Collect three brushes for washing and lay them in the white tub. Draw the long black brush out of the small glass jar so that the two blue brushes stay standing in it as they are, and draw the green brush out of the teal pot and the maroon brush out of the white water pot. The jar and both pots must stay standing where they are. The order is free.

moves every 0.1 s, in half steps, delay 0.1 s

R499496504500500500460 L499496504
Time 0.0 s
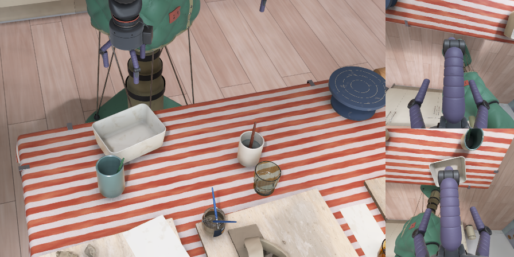C547 R471721514500600500442500418102e441615583 L556713587500600500442500418102e540618667

R499498502501502496460
R497502497502506488460
R495510490504510478500
R491520479507516466500
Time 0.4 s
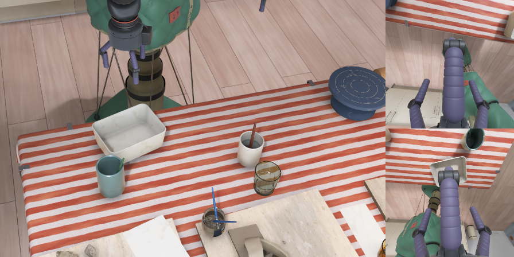C547 R471722513504600502441504420091e440616583 L556713587500600500442500418102e540618667

R487530467510520459460 L499498502
R479542455511522455460
R475552443509522454471
R469560435510524452500
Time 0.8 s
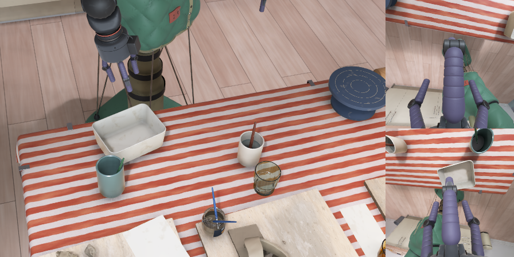C547 R469728507526596506435522427053e437621576 L556713587500600500442500418102e540618667

R467564429510524452500
R465566429510524452500 L500496504
R463568428510524452500
R464568426510524452500
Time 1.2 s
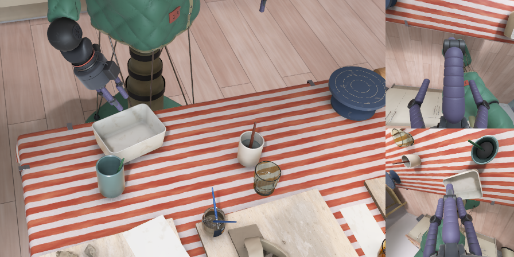C547 R464738496550587507435542437033e432634564 L556713587500600500442500418102e540618667

R464566426510524452500
R464566426510524452500
R466562431510524452500
R470556439508524452500
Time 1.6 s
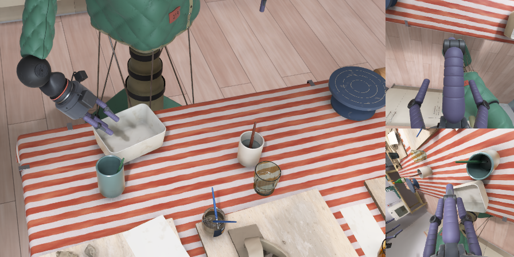C547 R459749484570571505441562448033e425654553 L556713587500600500442500418102e540618667

R473546447507524453500
R480536458509524454500
R484526468509520461500
R489516479506516468500
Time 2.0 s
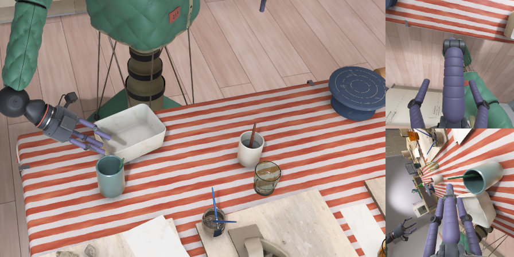C547 R455756476585553498451577459033e420673548 L556713587500600500442500418102e540618667

R492508488504510478500
hold
hold
hold
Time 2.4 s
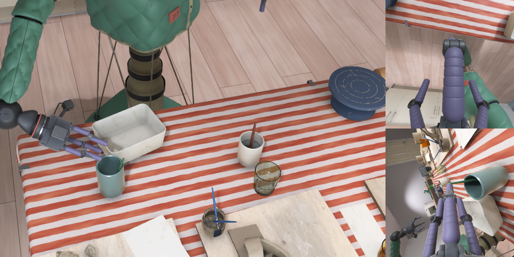C547 R454757475589545496457582462033e418680547 L556713587500600500442500418102e540618667

hold
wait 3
R502492505
hold
hold
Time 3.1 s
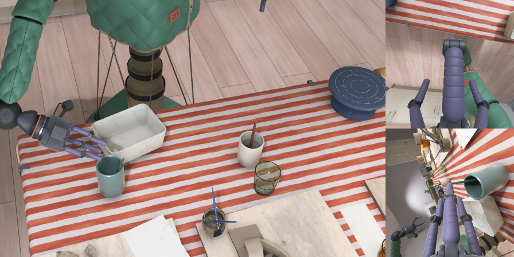C547 R454757475589544496457582462033e418679547 L556713587500600500442500418102e540618667

R500494504
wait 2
R514510503
R531526503
R552544505500502500500
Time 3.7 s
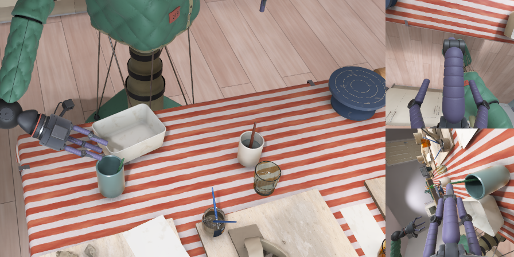C547 R455758475589544496457582462033e419680547 L556713587500600500442500418102e540618667

R563552503
R563548503
R555538502498500499467
R540522502498500499500
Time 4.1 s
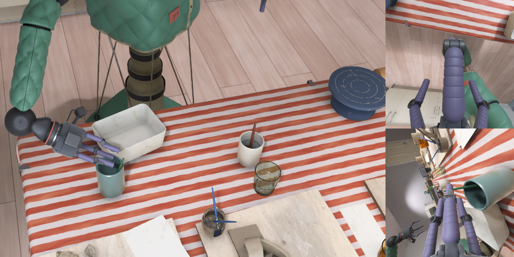C547 R464766475590544495457582463033e423684546 L556713587500600500442500418102e540618667

R525512503
hold
hold
hold
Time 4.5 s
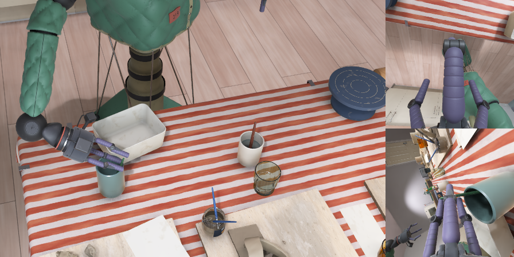C547 R468768475590544495457582462019e424685545 L556713587500600500442500418102e540618667

hold
hold
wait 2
R501484503
R504468501
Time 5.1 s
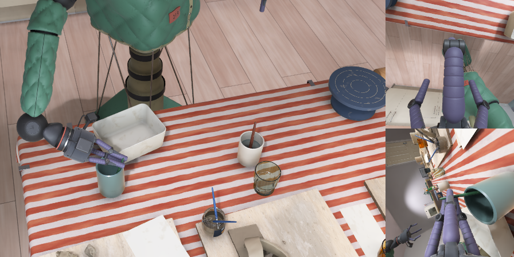C547 R468768475590544495457582462009e424685545 L556713587500600500442500418102e540618667

R509436499
R513406499
R517378496
R518366498
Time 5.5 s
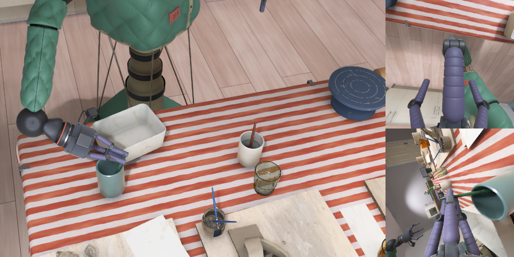C547 R470760474590544494457582462009e425675546 L556713587500600500442500418102e540618667

R516376502502498507500
R515396510502496516500
R513430522504492529500
R512460537504488540500
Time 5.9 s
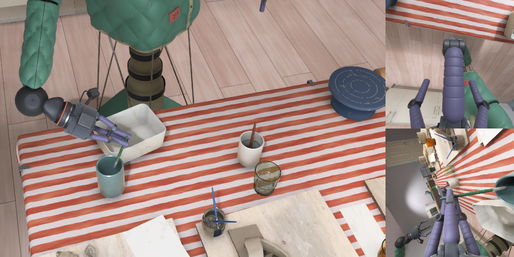C547 R472742474588548496454580462009e427661550 L556713587500600500442500418102e540618667

R511484556505486547500
R511498571504484551500
R513508584505484553500
R513518593505484553500
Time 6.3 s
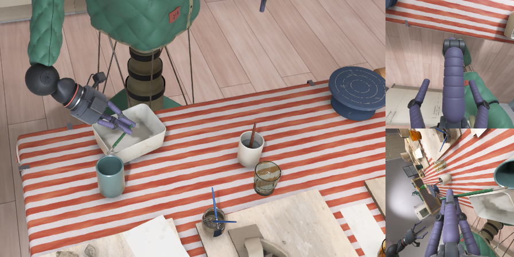C547 R474740482574567502439569461009e432648555 L556713587500600500442500418102e540618667

R516528598505486553500
R516540598505486553500
R515552600505484553500
R515564600505484553500
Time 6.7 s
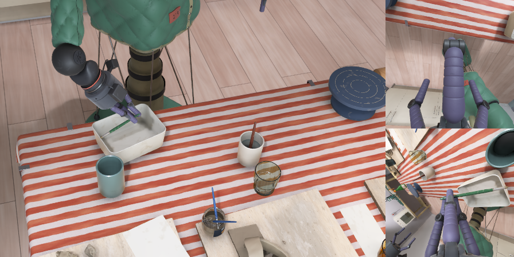C547 R476745496552585509425551457009e437638560 L556713587500600500442500418102e540618667

R515578600505484553500
R514590598505486553500
R512596590505486553500
R511598582505486553500
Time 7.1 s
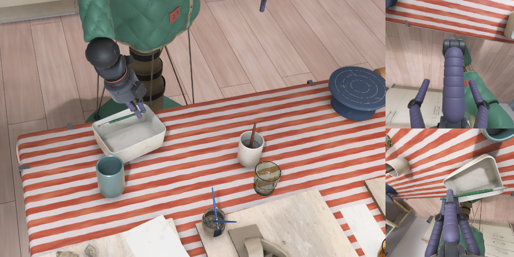C547 R478757511526595515418530452009e444637561 L556713587500600500442500418102e540618667

R508590567505484553500
R505578553504486551500
R502558539503488542500
R500540528500492532500
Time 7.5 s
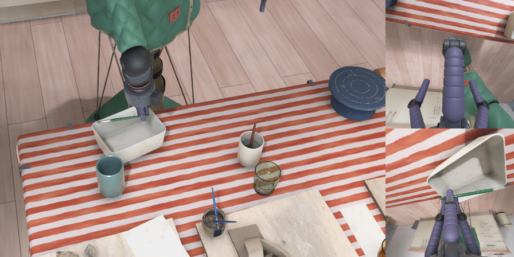C547 R480771521498598519416509446009e454644557 L556713587500600500442500418102e540618667

R500522517501494520500
R500508511
hold
hold
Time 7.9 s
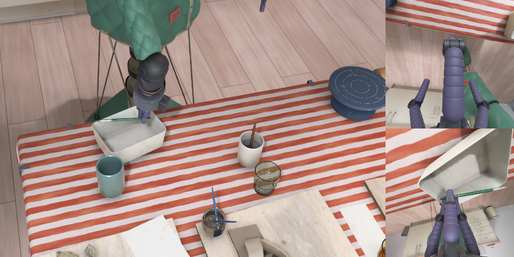C547 R480775523486597519418500443009e457647556 L556713587500600500442500418102e540618667

hold
R499518504500498500500
R499542504499496497500
R498576506
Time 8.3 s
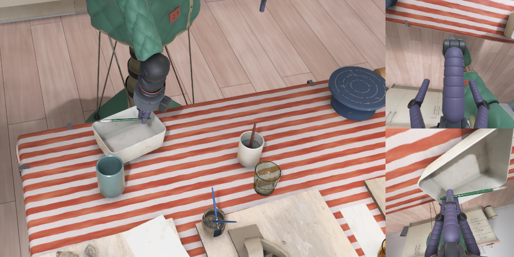C547 R480778524486597520418500443009e457649555 L556713587500600500442500418102e540618667

R499598504499496497500
R499600504
R499590504498498499516
R499562502
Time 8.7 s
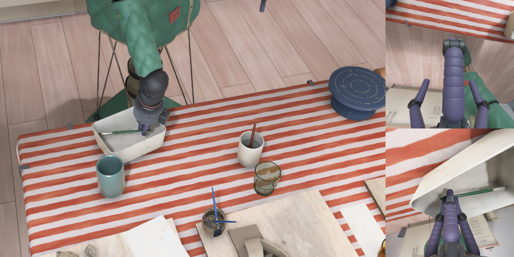C547 R480793524487597520419501441009e459660551 L556713587500600500442500418102e540618667

R499536504
R499516502
hold
hold
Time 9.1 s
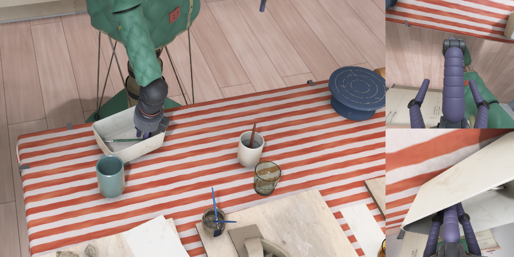C547 R480798524487597519419500441025e460664550 L556713587500600500442500418102e540618667

hold
hold
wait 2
R499484502
R499470502
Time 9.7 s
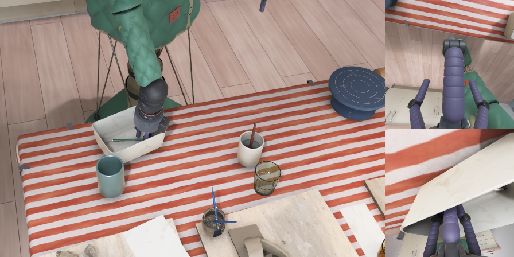C547 R480798524487597519419500441025e460664550 L556713587500600500442500418102e540618667

R499442502
R500416504
R501396503
R502390501497496501514
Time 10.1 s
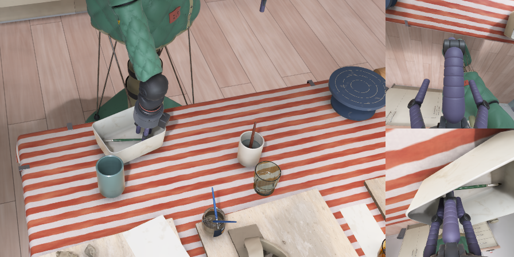C547 R480790524487597518419500441025e458655553 L556713587500600500442500418102e540618667

R505402491493486502500
R511420478486476503500
R518444460479466505500
R526462444474458505500
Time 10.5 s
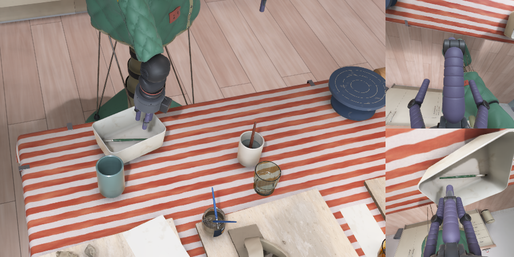C547 R481776522485598513424497435039e458646557 L556713587500600500442500418102e540618667

R533474425473454504500
R542476409471452504500
R548478398471452504500
R553476392471452504500
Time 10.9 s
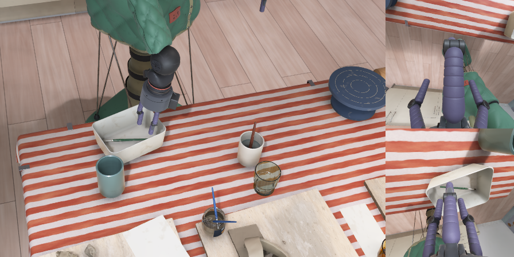C547 R486772510482598495441485421039e462645558 L556713587500600500442500418102e540618667

R556476389470454506500
R555474386468454505500
R556476389468454505500
R556474389469452503500
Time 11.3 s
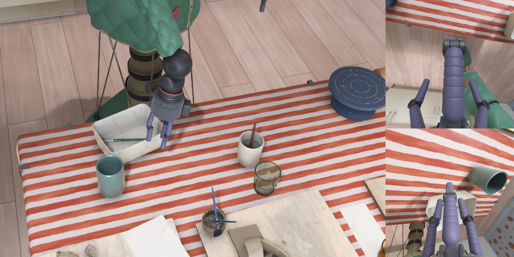C547 R494769493483596476462471412039e466649556 L556713587500600500442500418102e539618667

R556474389469452503500
R557474387469452503500
R557474387468452505500
R556474389468452505500
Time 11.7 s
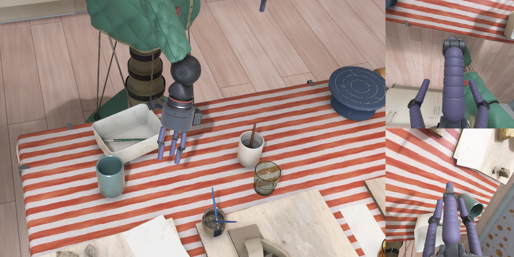C547 R503766476489590458485457411040e469654554 L556713587500600500442500418102e539618667

R555474390468452505500
R554474392469452503500
R551476400471452504500
R545478410471452504500
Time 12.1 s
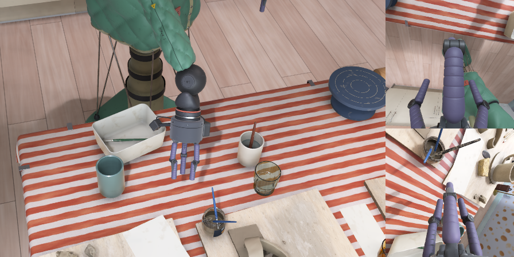C547 R511763459500582443508443418039e472660551 L556713587500600500442500418102e539618667

R538480425471452504500
R529482441471456504500
R523486457475462503500
R515488472480472501500
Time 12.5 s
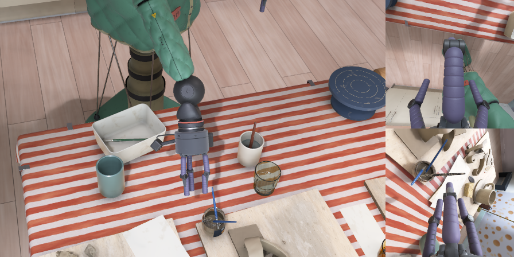C547 R518760447513573433528433431039e472666550 L556713587500600500442500418102e539618667

hold
R504494495494490500500
hold
hold
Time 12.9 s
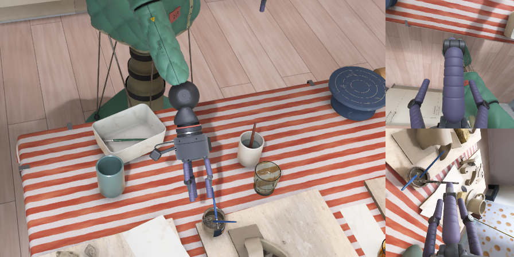C547 R519759444519569430535429439039e471668550 L556713587500600500442500418102e540618667

hold
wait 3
R498494506
hold
hold
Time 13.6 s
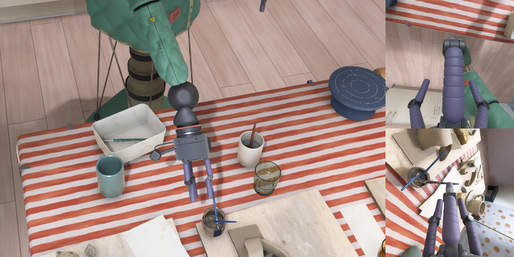C547 R519759444520569430535429439039e471668550 L556713587500600500442500418102e539618667

hold
hold
R504514495
R509534487
R515556473498500499500
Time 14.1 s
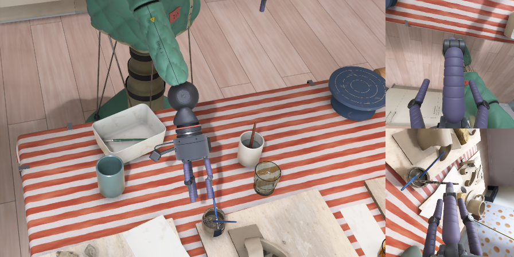C547 R520761443520569430535429439039e471670549 L556713587500600500442500418102e539618667

R518566464
R516562463
R515550467497500501460
R509532478
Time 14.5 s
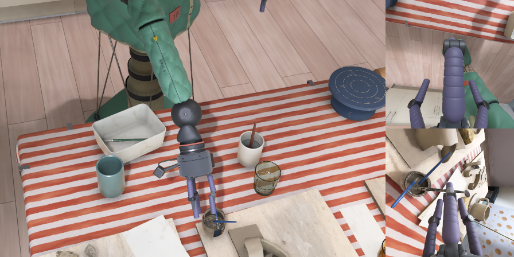C547 R522771437520569430535429440039e475682546 L556713587500600500442500418102e539618667

R505516487
R501506496
hold
hold
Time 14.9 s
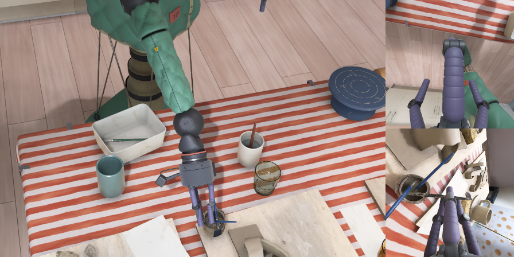C547 R523774435520568430536428440012e476687545 L556713587500600500442500418102e539618667

hold
hold
hold
hold
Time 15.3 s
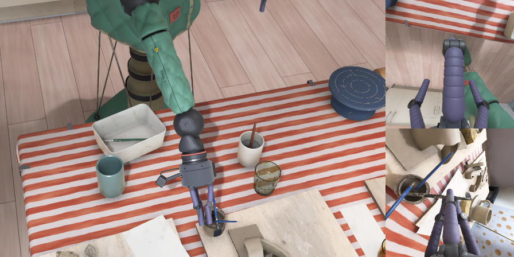C547 R523774435520568430535428440011e477687545 L556713587500600500442500418102e539618667

hold
R497488501
R496478494
R493458480
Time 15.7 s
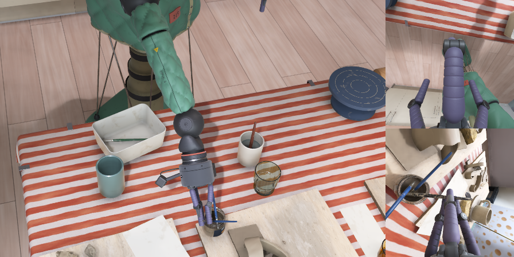C547 R523774434520568430535428440011e477687545 L556713587500600500442500418102e539618667

R488440470
R484424459
R482418459501502498500
R477426470508508497500
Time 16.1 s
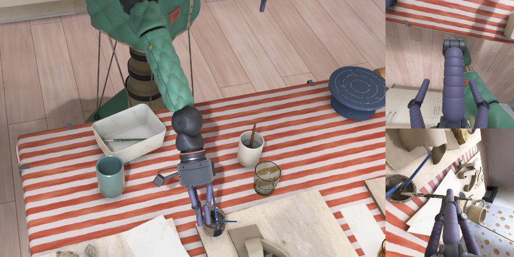C547 R521765428519568430535428440011e476686544 L556713587500600500442500418102e539618667

R475436488514516492500
R466458521521524491500
R457474550526530489500
R445490582530534490500
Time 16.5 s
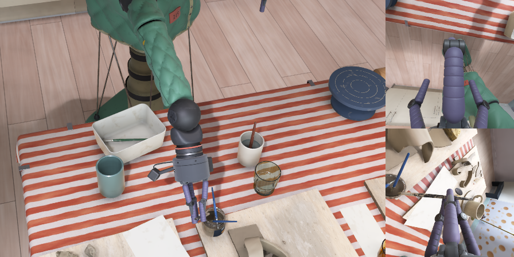C547 R517757428515574434526433431011e475681544 L556713587500600500442500418102e539618667

R433502603532536489500
R424508621532536489500
R415512630532536489500
R413516636532536489500
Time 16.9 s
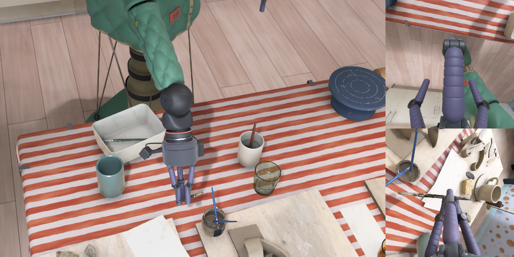C547 R506758443509583444508444418011e467664546 L556713587500600500442500418102e540618667

R413520638535536488500
R414524638535536488500
R414526638535538488500
R414528638534536490500
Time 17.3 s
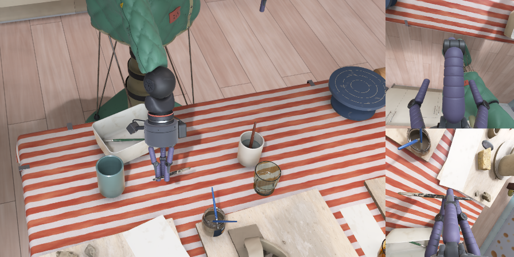C547 R493762463505591458488459410011e459651550 L556713587500600500442500418102e540618667

R414530638534538490500
R414532638534536490500
R414534638532536489500
R415536637533536487500
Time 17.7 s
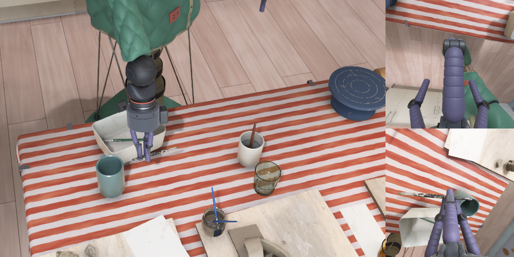C547 R480767483504596473469475408011e451644554 L556713587500600500442500418102e540618667

R417536633533536487500
R425534623533536487500
R433532612532536489500
R444528594532536489500
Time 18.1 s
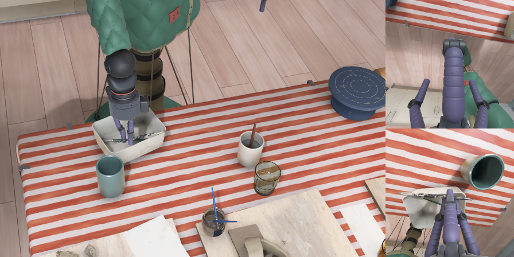C547 R468772502507599488451493413011e444640556 L556713587500600500442500418102e540618667

R455522579531534491500
R468514556525528490500
R479508539520522493500
R489504524
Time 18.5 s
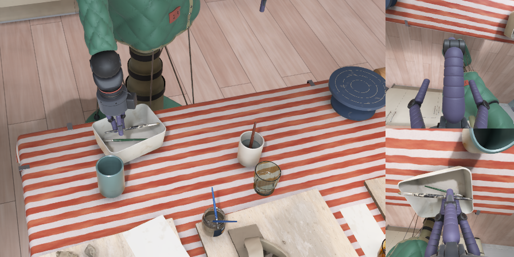C547 R462776512511599501438508422011e440641556 L556713587500600500442500418102e540618667

R495500513
hold
hold
R499496504
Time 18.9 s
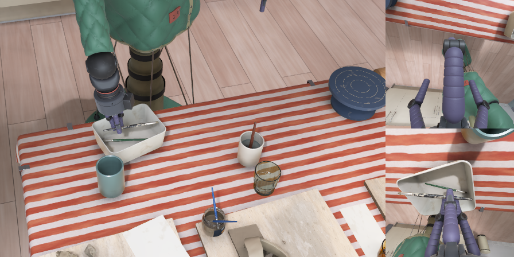C547 R462776513512599504435510424011e439642556 L556713587500600500442500418102e540618667

hold
hold
hold
R499496502
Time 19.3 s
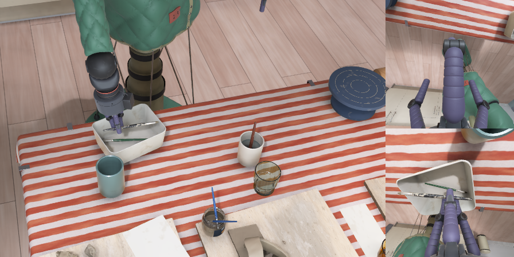C547 R462776513512599504435510424011e439642556 L556713587500600500442500418102e540618667

hold
hold
R499518502
R500542500501500498500
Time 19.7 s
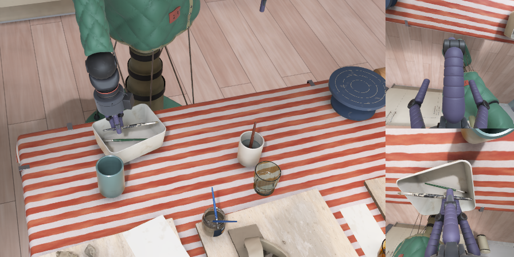C547 R462777513512599503435510424011e439642556 L556713587500600500442500418102e540618667

R500574500
R500596500
R501598503
R501586503500502500515
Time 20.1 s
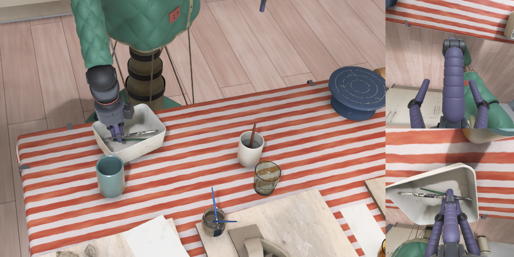C547 R462789513513599505436512424011e439652551 L556713587500600500442500418102e540618667

R501560503
R499536502
R499516502
hold
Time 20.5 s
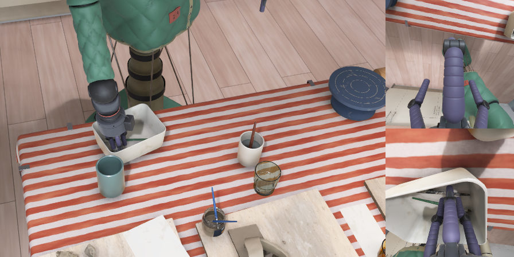C547 R462798513513599505435512425026e440659548 L556713587500600500442500418102e540618667

hold
hold
hold
hold
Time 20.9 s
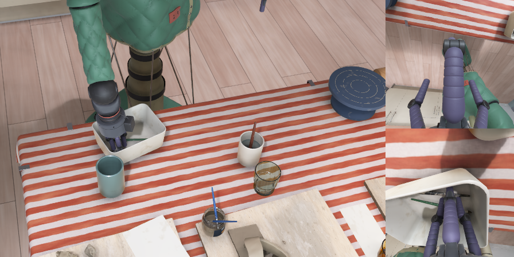C547 R462798513513599504435512425026e440659548 L556713587500600500442500418102e540618667

R499484502
R499468502
R499440502
R500414504
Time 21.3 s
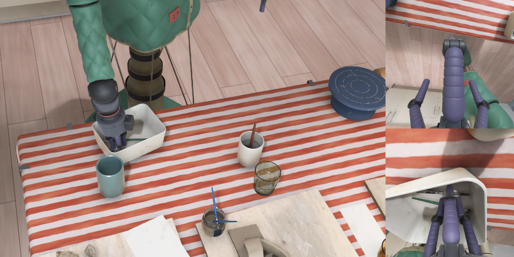C547 R462795513512599504435511425026e440656549 L556713587500600500442500418102e540618667

R500396504
R505388504500500496514
R516402504503500486500
R532420501508502473500
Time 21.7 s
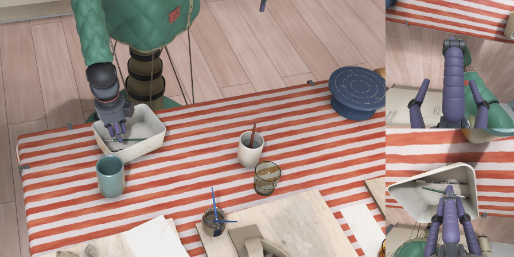C547 R462780513514599504435512425026e439644555 L556713587500600500442500418102e540618667

R554446499510504463500
R576464497511506455500
R603474495511506450500
R622478494511506449500
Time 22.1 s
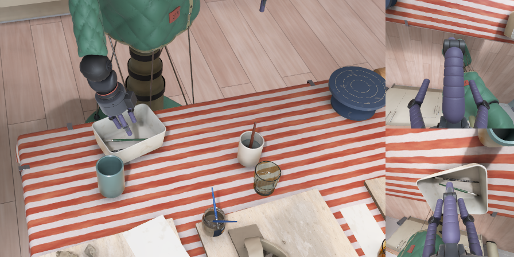C547 R472773512534594509437530428040e438643555 L556713587500600500442500418102e540618667

R638480493514506447500
R645478492514506447500
R647480492514506447500
R649478491512506447500
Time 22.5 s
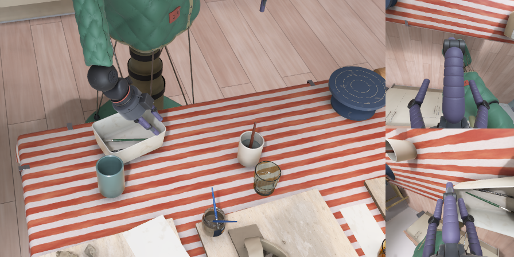C547 R493770511557581514446550433040e442650551 L556713587500600500442500418102e540618667

R650478494512506447500
R648478493512508447500
R648478493513508449500
R644478493513508449500
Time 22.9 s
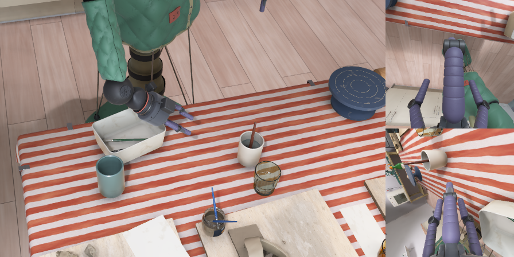C547 R515768510577562517459567438040e448659547 L556713587500600500442500418102e540618667

R633478494513506449500
R619480497512506447500
R600482498511506449500e542584475
R580486499512506451500
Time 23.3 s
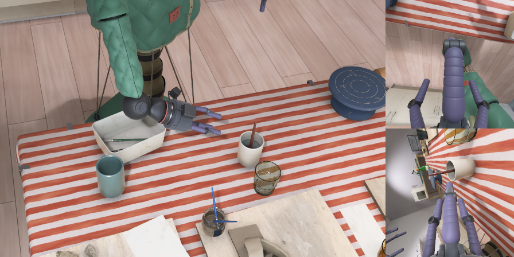C547 R535765508591538518477580444040e456670544 L556713587500600500442500418102e540618667

R558488499510506459500
R540492502508504469500
R523492502505504481500
hold
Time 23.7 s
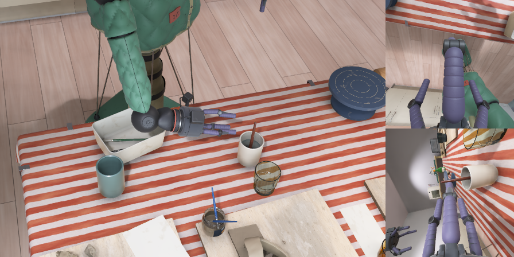C547 R542764508596520517491585449040e459679542 L556713587500600500442500418102e540618667

hold
hold
hold
R519508505
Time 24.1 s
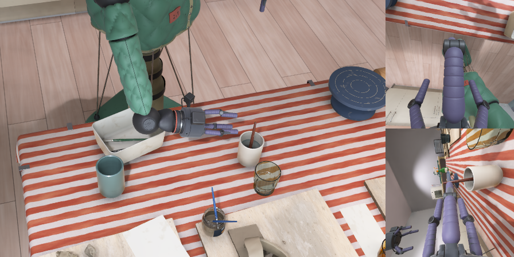C547 R543763508597518517492586450040e460680542 L556713587500600500442500418102e540618667

R538518508
R561528513501500498500
R574532514
R574528514
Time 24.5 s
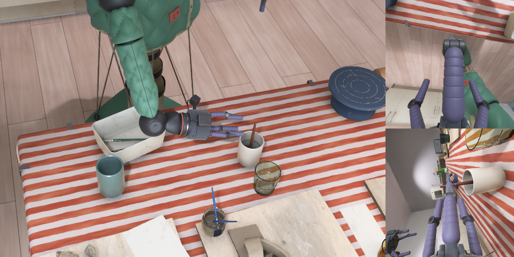C547 R548767509597518517493586450040e462682542 L556713587500600500442500418102e540618667

R564522512500500500460
R544512508
R527506508
hold
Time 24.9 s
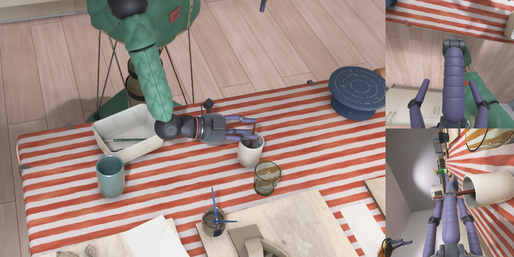C547 R558771510597518517493586450040e470688543 L556713587500600500442500418102e539618667

hold
hold
hold
hold
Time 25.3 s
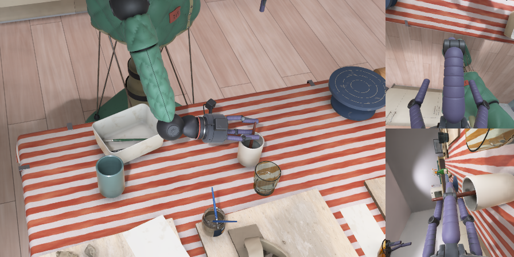C547 R559771510597518517493586450038e470689543 L556713587500600500442500418102e539618667

hold
hold
hold
hold
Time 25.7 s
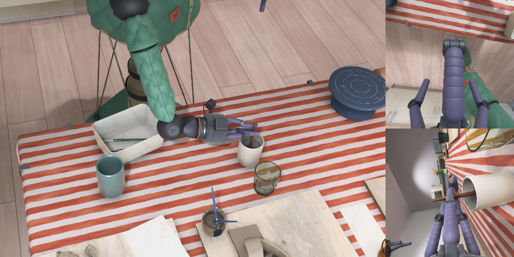C547 R559771510597518517493586450013e470689543 L556713587500600500442500418102e540618667

R499484502
R499468502
R501440503
R501412503
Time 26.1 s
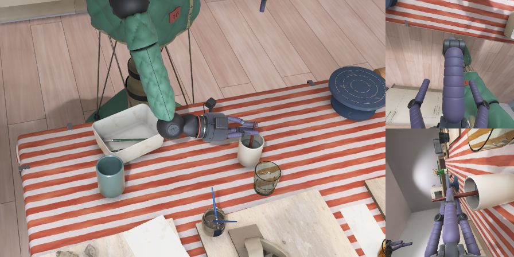C547 R559768510597518517493586450013e470686543 L556713587500600500442500418102e540618667

R502388501
R499378502
R494386504499498508500
R484406507497496518500
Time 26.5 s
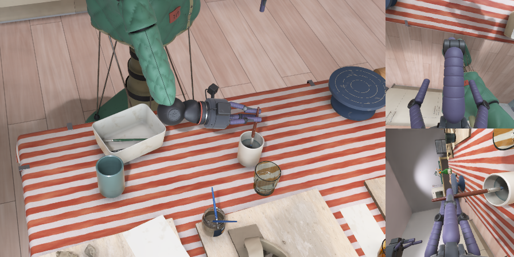C547 R559752510597519516492586450013e468671545 L556713587500600500442500418102e540618667

R470436512495492530500
R450464517493490540500
R429486524490488548500
R410498527491486552500
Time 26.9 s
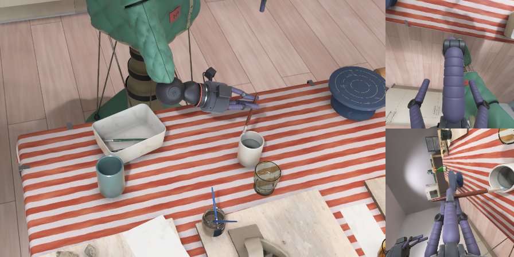C547 R553744512591536520479582447013e464656549 L556713587500600500442500418102e540618667

R395506533490486554500
R383510536490486554500
R376516538490486554500
R373520539490486554500
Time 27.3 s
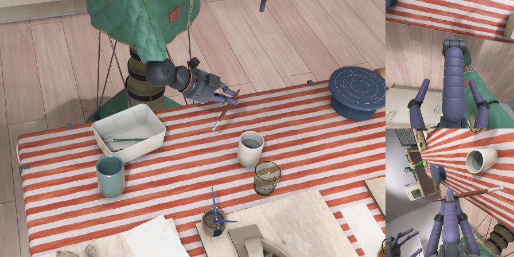C547 R537746516577560523462571441013e458645554 L556713587500600500442500418102e540618667

R372526538490486554500
R372530538492488555500
R372538538492488555500
R372542538492488555500
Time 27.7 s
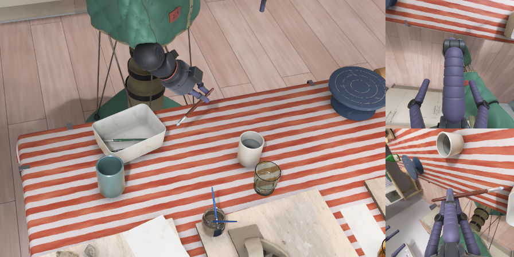C547 R518750522556580524449555434013e453637558 L556713587500600500442500418102e540618667

R371550540490486554500
R371556540490486554500
R372564538490486554500
R374570537490486554500
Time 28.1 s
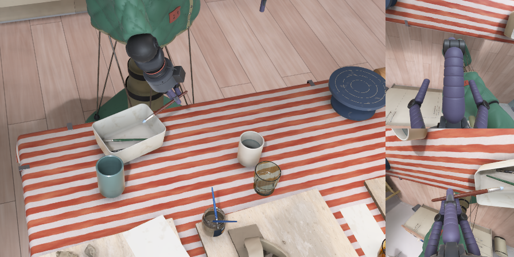C547 R498759527530593522441537428013e450634561 L556713587500600500442500418102e540618667

R382572534490486554500
R393570532492488555500
R411562526490488554500
R427554523491488552500
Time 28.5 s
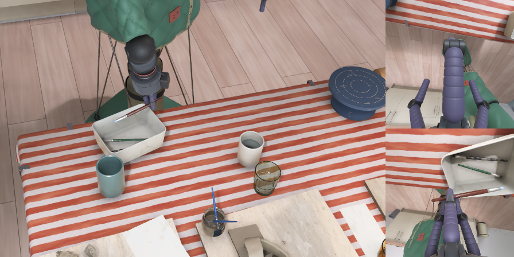C547 R481770532503598519438516423012e451636559 L556713587500600500442500418102e540618667

R447540516492490544500
R462526511493492534500
R478514507
R487506506
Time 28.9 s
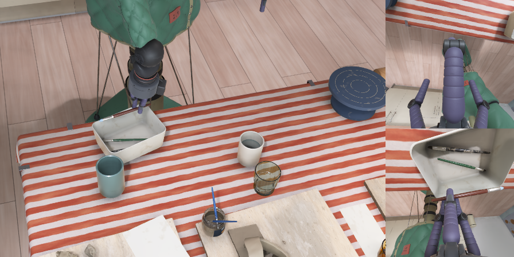C547 R474775533483597515440501420012e455640557 L556713587500600500442500418102e540618667

hold
hold
hold
R499518502501500498500
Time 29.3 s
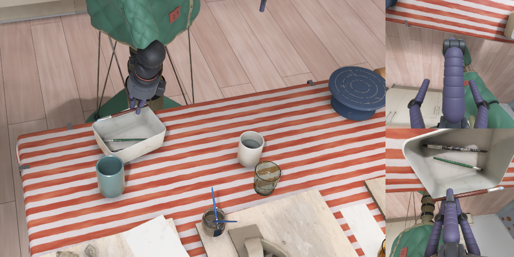C547 R474776533481597514440500420012e455640557 L556713587500600500442500418102e540618667

R499542502501500496500
R499576502502500494500
R498598499
R499600502
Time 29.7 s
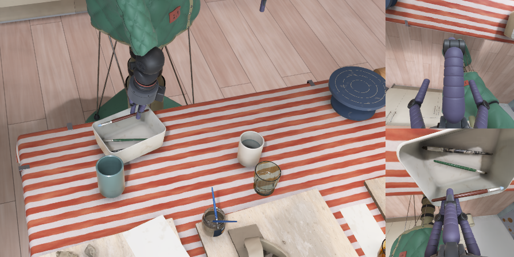C547 R474785533483597516440502420012e456647553 L556713587500600500442500418102e540618667

R499588502499498497513
R499560502
R499536504e505532476
Re505518482
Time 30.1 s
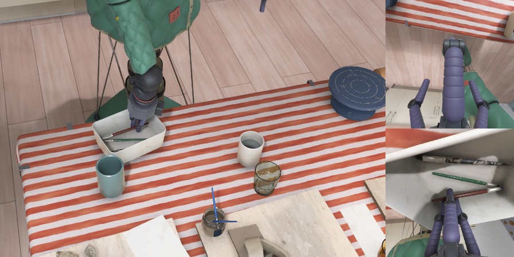C547 R474796533484597515441503419012e457657549 L556713587500600500442500418102e540618667

hold
hold
R499498502
hold
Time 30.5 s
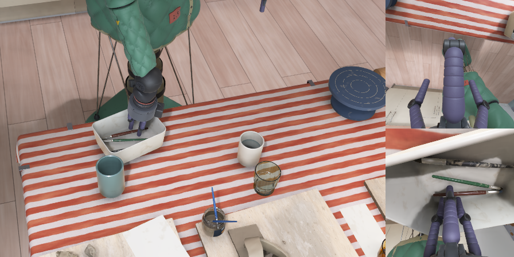C547 R474797533484598515441503419026e457657548 L556713587500600500442500418102e539618667

hold
hold
hold
R501488503
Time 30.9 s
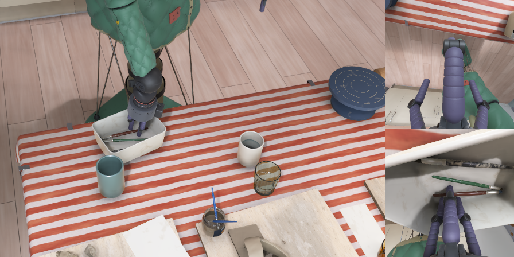C547 R474798533484598515441503419026e457658547 L556713587500600500442500418102e540618667

R501478503
R501458503
R499438502
R499412504
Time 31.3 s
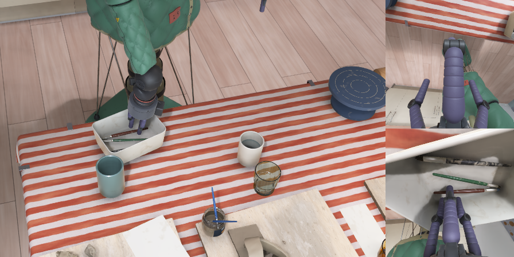C547 R474793533484598515441503419026e457654549 L556713587500600500442500418102e540618667

R499392504500502500540
R499374504500502500540
R499366502500500500540
R499370502502500501540
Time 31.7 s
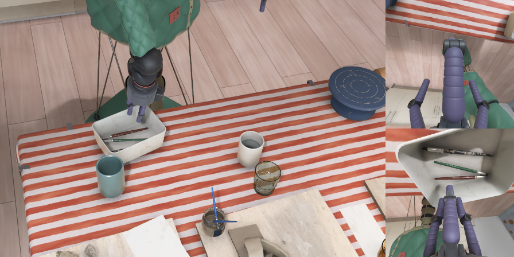C547 R474776533484598515441502419042e454640556 L556713587500600500442500418102e540618667

R499380504502500501538
R499400504
R500418504
R499440502
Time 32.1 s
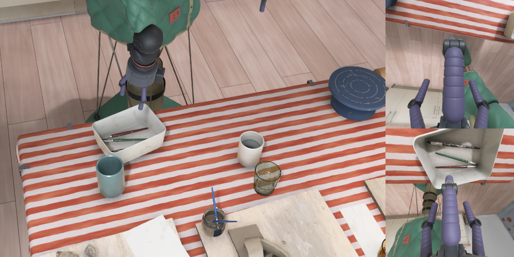C547 R474760533484598515441503419080e451629564 L556713587500600500442500418102e540618667

R499458502
R499474502
hold
hold
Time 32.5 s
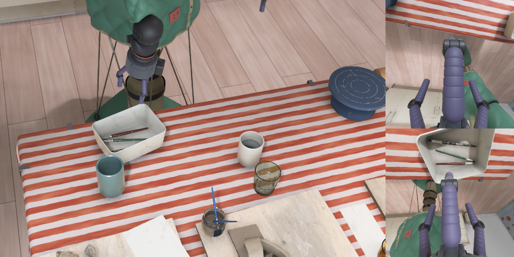C547 R474755533484597515441503419080e450627567 L556713587500600500442500418102e540618667

hold
hold
hold
hold
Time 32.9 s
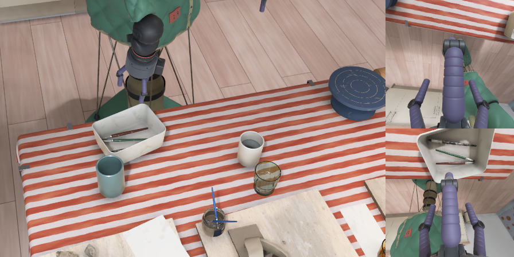C547 R474755533484597515441503419080e450627567 L556713587500600500442500418102e540618667

hold
hold
hold
hold
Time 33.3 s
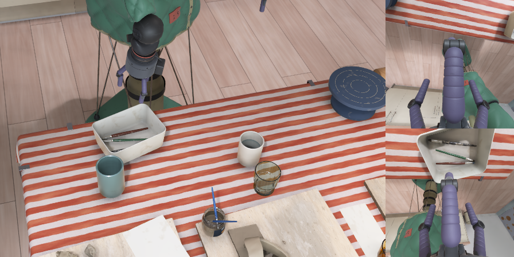C547 R474755533484597515441503420080e450627567 L556713587500600500442500418102e540618667

hold
hold
hold
hold
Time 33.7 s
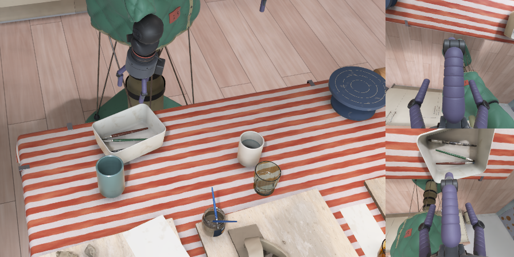C547 R474755533484597515441503420080e450627567 L556713587500600500442500418102e540618667

hold
hold
hold
hold
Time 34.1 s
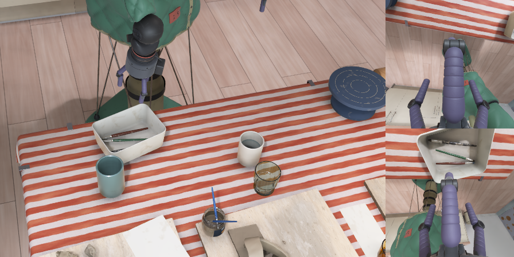C547 R474755533484597515441503420080e450627567 L556713587500600500442500418102e540618667

done
